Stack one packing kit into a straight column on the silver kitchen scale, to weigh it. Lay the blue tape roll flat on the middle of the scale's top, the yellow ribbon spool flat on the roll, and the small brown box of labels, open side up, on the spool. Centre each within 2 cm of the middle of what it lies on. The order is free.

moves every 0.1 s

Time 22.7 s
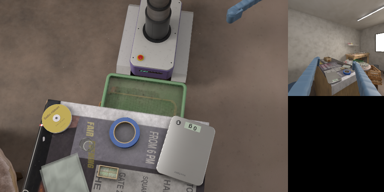C572 R584679352435507425426513566190e630566443

R500499500500500500487
R493501497502499500500
R482504491505497500477
R470507484509496499500
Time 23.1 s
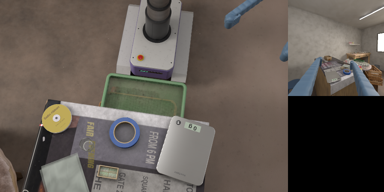C572 R581680350436509424424511564165e628564441

R462510479512495499485
R458512477513495498500
R457513476513495497485
R458513477514496497500
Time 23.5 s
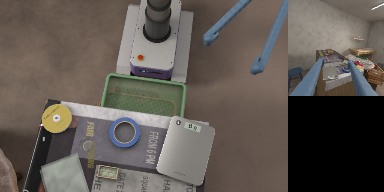C572 R561687339443527422419500559136e612552430

R458513478514496497500
R459512478514496497500
R459513478514496496500
R461513479513496496500
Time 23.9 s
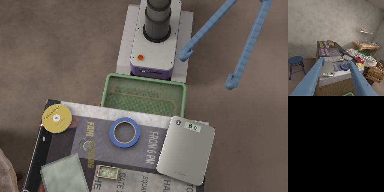C572 R545692329448542425416493554136e589540420

R462513480513496496500
R463512480513497496500
R463512480513496495500
R464512481513495495500
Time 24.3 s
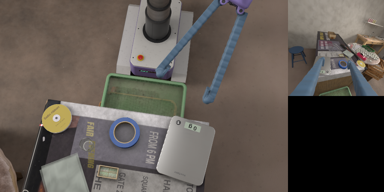C572 R527699319456561434412487547136e564531413

R465512482513495495500
R466512482513494495500
R466513482513493495500
R467513482512492495500
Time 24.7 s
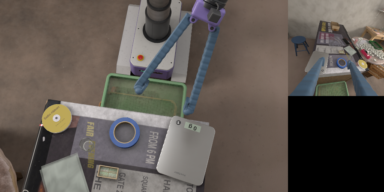C572 R512706311466575444408485535136e541526411

R468514482511490495500
R468515483511488494500
R469515484510487494500
R471514484508486495500
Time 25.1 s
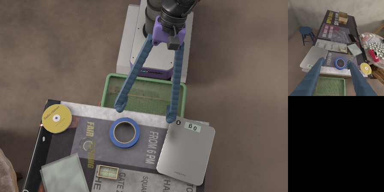C572 R498713303482586453402488516136e520527407

R474513484506485495500
R476513486505486496500
R477512487504486496500
R480513486502485496500
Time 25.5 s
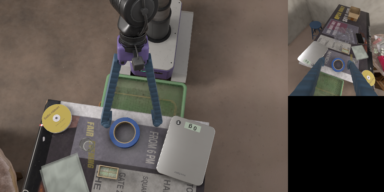C572 R487721297497591458400494493136e503533401

R479516485501484496500
R480520486500483496500
R486521489500484496500
R494516494499489497500
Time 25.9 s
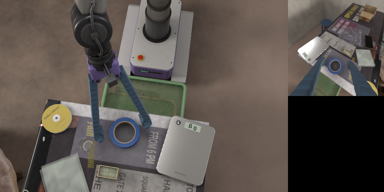C572 R480731293512591461405500470136e487544394

R498505498498495498500
hold
hold
hold
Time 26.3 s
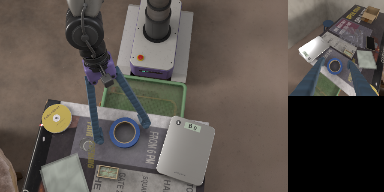C572 R480731292514590460406500467136e484546393

hold
hold
R500497502
hold
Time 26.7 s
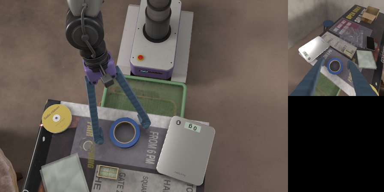C572 R480731292514590460405500467136e484546393

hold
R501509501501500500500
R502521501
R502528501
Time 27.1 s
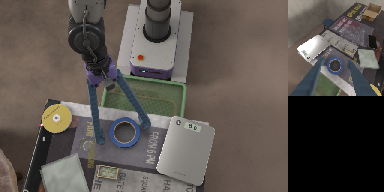C572 R481738292514591461406501467136e484549390

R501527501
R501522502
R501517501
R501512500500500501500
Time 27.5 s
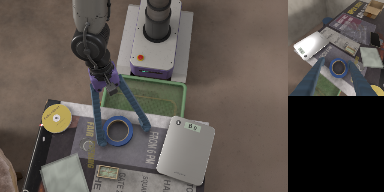C572 R480746292513591460406499467137e482556386

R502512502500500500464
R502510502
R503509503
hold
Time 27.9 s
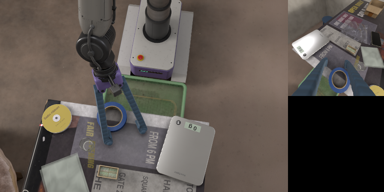C572 R481749293512591460406498467100e484557384

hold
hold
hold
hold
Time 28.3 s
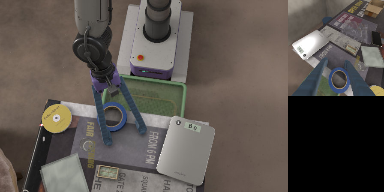C572 R481749293514591460405500467100e482558384

hold
hold
hold
R499489502500501500536
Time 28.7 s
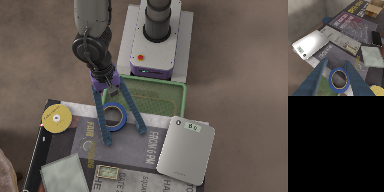C572 R481749293514591460405500467101e482558384

R496480506499501500500
R488477516499501500500
R480482525500502500500
R478494528
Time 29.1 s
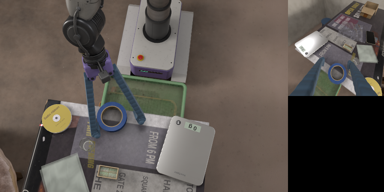C572 R474741300512590459405499470136e480551391

R481505527
R486513520502500500500
R491517513
R497514506
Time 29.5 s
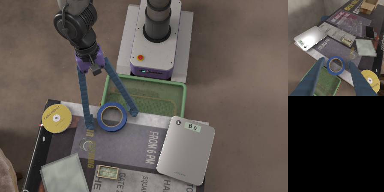C572 R469747307513591460405500470136e473552392

R500509502
R500503501
hold
hold
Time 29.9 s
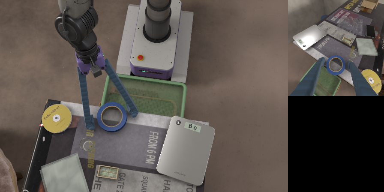C572 R469749307513591460405500470136e473554390

R501498501500499500464
hold
hold
hold
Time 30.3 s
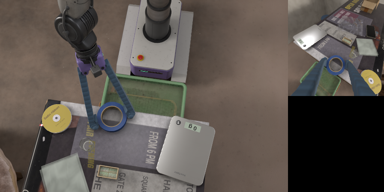C572 R469749307513591461405500469109e473554390

hold
hold
R502488500
R506477498
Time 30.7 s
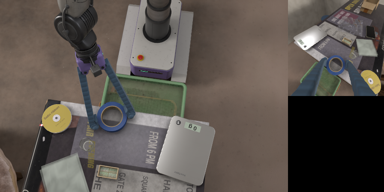C572 R469746307513591460405500469109e473553391

R517470494500499500500
R528469489499498500500
R538476484500496500500
R544484481500495500500
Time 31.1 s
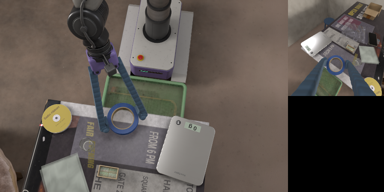C572 R480736302514591461406499466109e483546394

R546490479500495499500
R547493479500495499500
R547495480499494499500
R547497479499495499500
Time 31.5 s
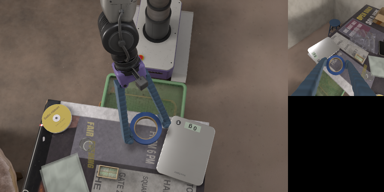C572 R504734292517591463409499458109e496546390

R547498479499495499500
R547498479499495499500
R547499479499495499500
R545500480499495499500
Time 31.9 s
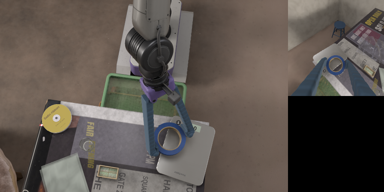C572 R524735283519591464412499452109e507550385

R540503482499496499500
R532505486499497499500
R522506491499498499500
R513507494
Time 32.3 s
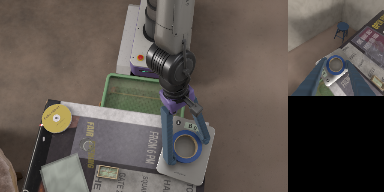C572 R536738278521591465414500448109e515555381

R506505498500499499500
hold
hold
R500497500499500500500
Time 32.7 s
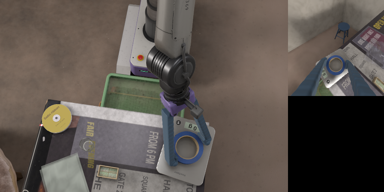C572 R537740277522591465415500448109e516557379

hold
R501502501
R502508502
R502511501499500500500
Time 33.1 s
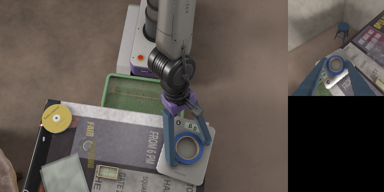C572 R538742277522591465415500448109e516558378

R501509501
R500503501500500500527
R500499501
hold
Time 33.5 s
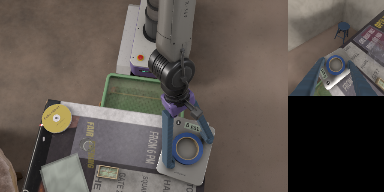C572 R538745277522591465415500448136e516560377

hold
hold
hold
hold
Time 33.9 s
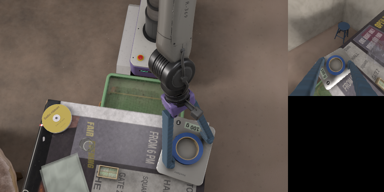C572 R538745277522591465415500448136e516560377

R497486500499500500500
R491474498499501500500
R478470496499504499500
R467474493500508499496
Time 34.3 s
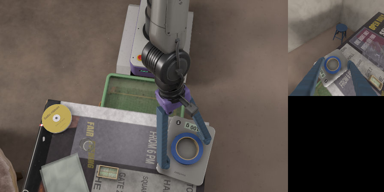C572 R531735275521590462413500451136e513555381

R459481490500510499500
R455487488500511499482
R453492488500512499500
R453495488500512500486
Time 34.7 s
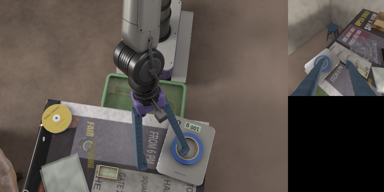C572 R511731270516590460406502467113e504553383

R454497488499512500500
R454498488499513500488
R454499489499513500500
R454499488499513500500
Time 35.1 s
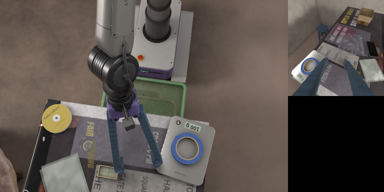C572 R491731264510590457401504485095e496556382

R454499488499512500500
R453499488498512500500
R459502490498511500500
R466503492499509500500
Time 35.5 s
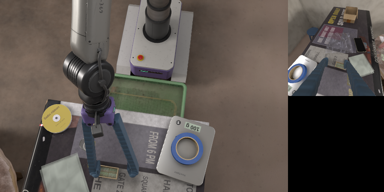C572 R472732259505589455400506501095e488560381

R476504494499507501500
R484506497499506501500
R493503499
R498499500
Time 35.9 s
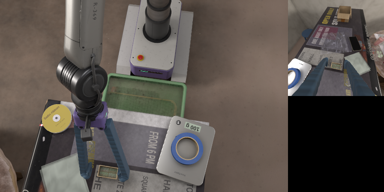C572 R466734257502589454400506507095e485563379

hold
hold
R500512501
R500526502
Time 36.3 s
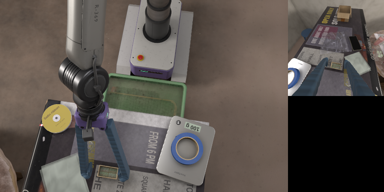C572 R466738258501589454400505507095e485564379

R500529501
R500523501500500500500
R500514501
R500509502
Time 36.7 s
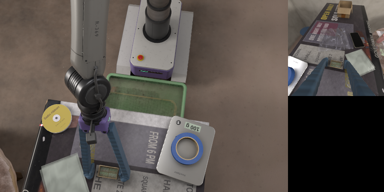C572 R466748258501589454400505508095e484572375

R500504501
hold
hold
R501498501500500500468
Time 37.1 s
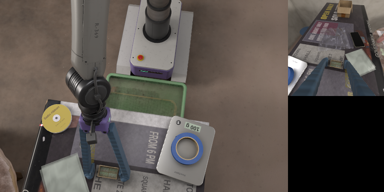C572 R466749258501589454400505508095e484573374

hold
hold
hold
hold
R500498501500500500492
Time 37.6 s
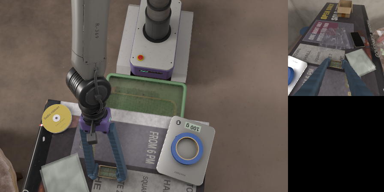C572 R466749258501589454400505508069e484573374

hold
hold
R499487502
R497475504
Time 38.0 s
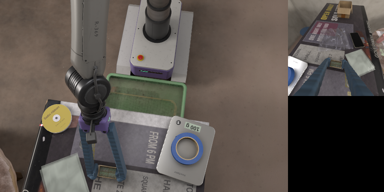C572 R466746258501589454400505508069e484571375

R490464511499500500500
R483463519
R474468527500501499500
R467476533500503499500
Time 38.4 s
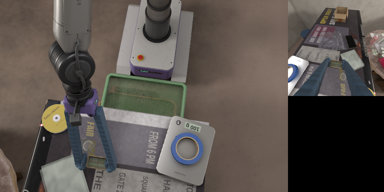C572 R457732266501588452401506509069e481559384

R463485537501504500500
R463492539501504500500
R463497540502504500500
R462499540502504501500
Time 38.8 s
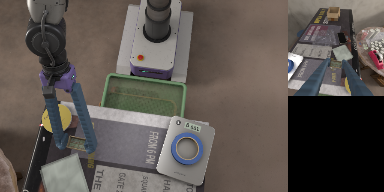C572 R443729280499588453401506514069e472552393

R462500540501504501500
R463503540501504501500
R463507540501504500500
R466511537501504500500
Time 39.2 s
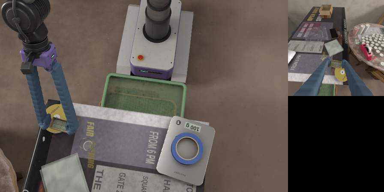C572 R424731299496588453402506520069e462549401

R471515530502504501500
R479519523502503501500
R489519514
R495516507501501500500
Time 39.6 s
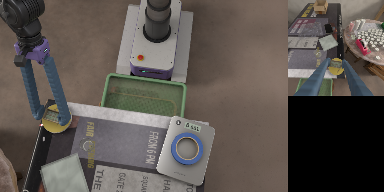C572 R415739307494589455403505524069e454552402

R498508503
hold
R501498501500500501500
hold
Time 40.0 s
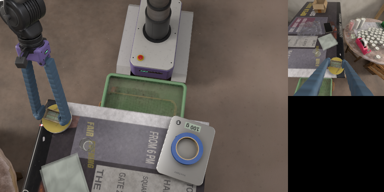C572 R415741307493589455403505524069e454554401

hold
R500507500
R500514500500500499500
R499513500
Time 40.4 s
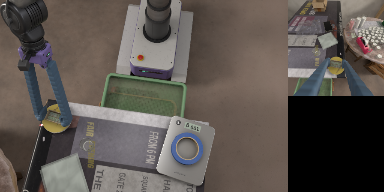C572 R416744307494589456403505524069e453556400

R499506501499500500540
R500501502499500500540
R501500501500500500540
R500499500500500500540
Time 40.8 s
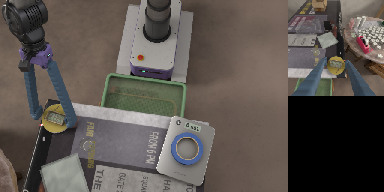C572 R415746307494589455403505524108e452558399

R501498501500500500528
hold
hold
hold
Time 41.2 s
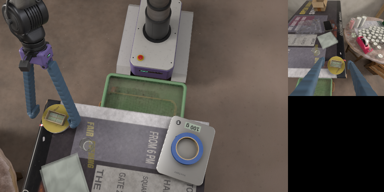C572 R415746307494589455403505524136e452558399

R499505499502500502500
R498510498504500505500
R499509498
R499503500
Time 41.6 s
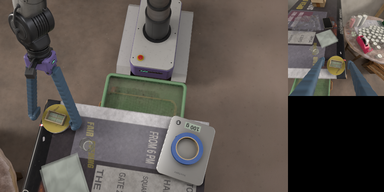C572 R415750306490590458403500524136e454560396

hold
hold
hold
R500499500500500500464
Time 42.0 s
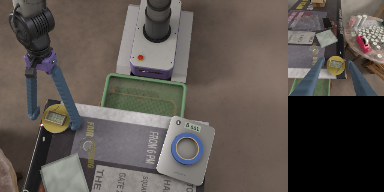C572 R415751306490590458403500524134e454561396

R500498501
hold
hold
hold
hold
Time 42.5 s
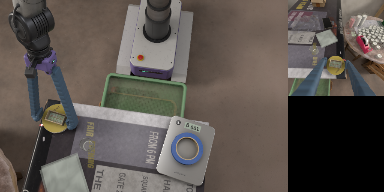C572 R415751306490590458403500524109e454561396

R501487500
R503475500499500501500
R512465500499498501500
R520462497499495501500
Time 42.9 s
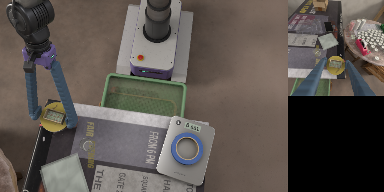C572 R418739305490589456402499522109e457554399

R532466494499493500500
R541474492500491499500
R546481489500490499500
R550489490501490499500
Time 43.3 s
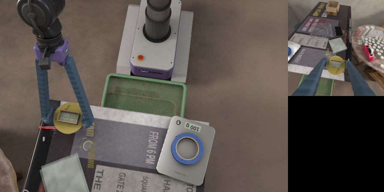C572 R436730301495589456400499509109e467545401

R550494488500490499500
R550497489501490499500
R549498489501490498500
R551498489501491498500
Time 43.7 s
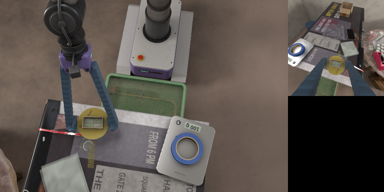C572 R458729296502590457400499495109e477543398

R551498488500491499500
R550498488500490499500
R550498489500490499500
R549498489500491499500
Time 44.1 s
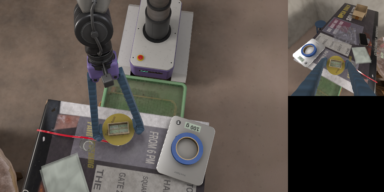C572 R480729291507591458402499481109e488544394

R550498488500491499500
R550497488500491499500
R550497488499490499500
R550497488499490498500
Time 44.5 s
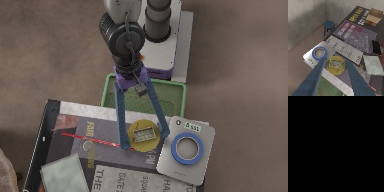C572 R502729286513591460405499468109e498545390

R550498487499491498500
R550498487499491499500
R550499488499491499500
R549500489499491499500
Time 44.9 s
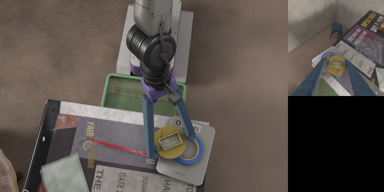C572 R524730280518591462410499456109e508547387

R542503490499492499500
R534506492499494499500
R523507494500496499500
R513507497500497499500
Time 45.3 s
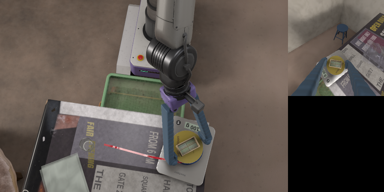C572 R537734277521591464414499449109e515552383

R506504499
R502500500
hold
hold
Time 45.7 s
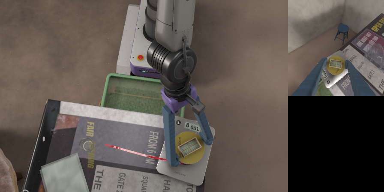C572 R538735277522590463415500448109e516553382

R500505501
R500512501
R500511501
R500505501500500499526
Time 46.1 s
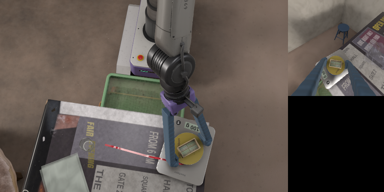C572 R538739277522590464415500448109e516556380

R500500501
hold
hold
hold
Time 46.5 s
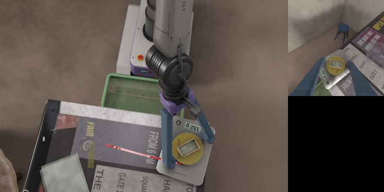C572 R538740277523590464415501448135e515557379

hold
hold
R500487502500500500503
R499473504499500500504
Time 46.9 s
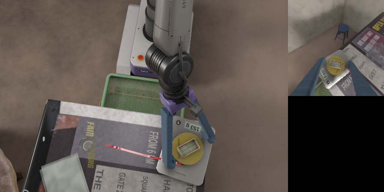C572 R537736277523590463415500448138e515555380

R496462508
R494458512
R491458516501499500500
R490459518
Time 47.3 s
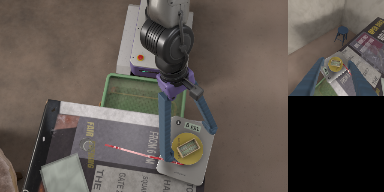C572 R534719282523590462415500447139e514543390

R489464519
R490470517
R492477514
R494482511
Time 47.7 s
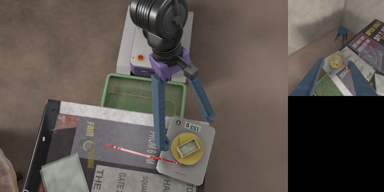C572 R530707288523590462415500447139e511533400

R497490507
hold
hold
R500499501501501500500
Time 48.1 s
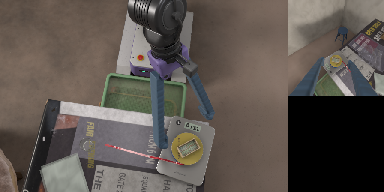C572 R530706289523590463415500447139e511531402

hold
R500498501
hold
hold
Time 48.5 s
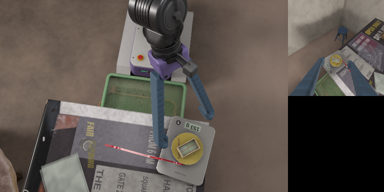C572 R530706290523590464415501448139e511531402

hold
hold
hold
hold
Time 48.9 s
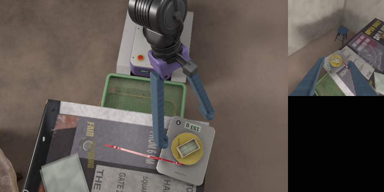C572 R530706290523590464415501448139e511531402

hold
hold
hold
hold
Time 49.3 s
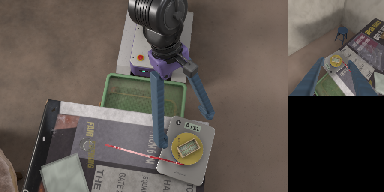C572 R530706290523590464415501448139e511531402

done
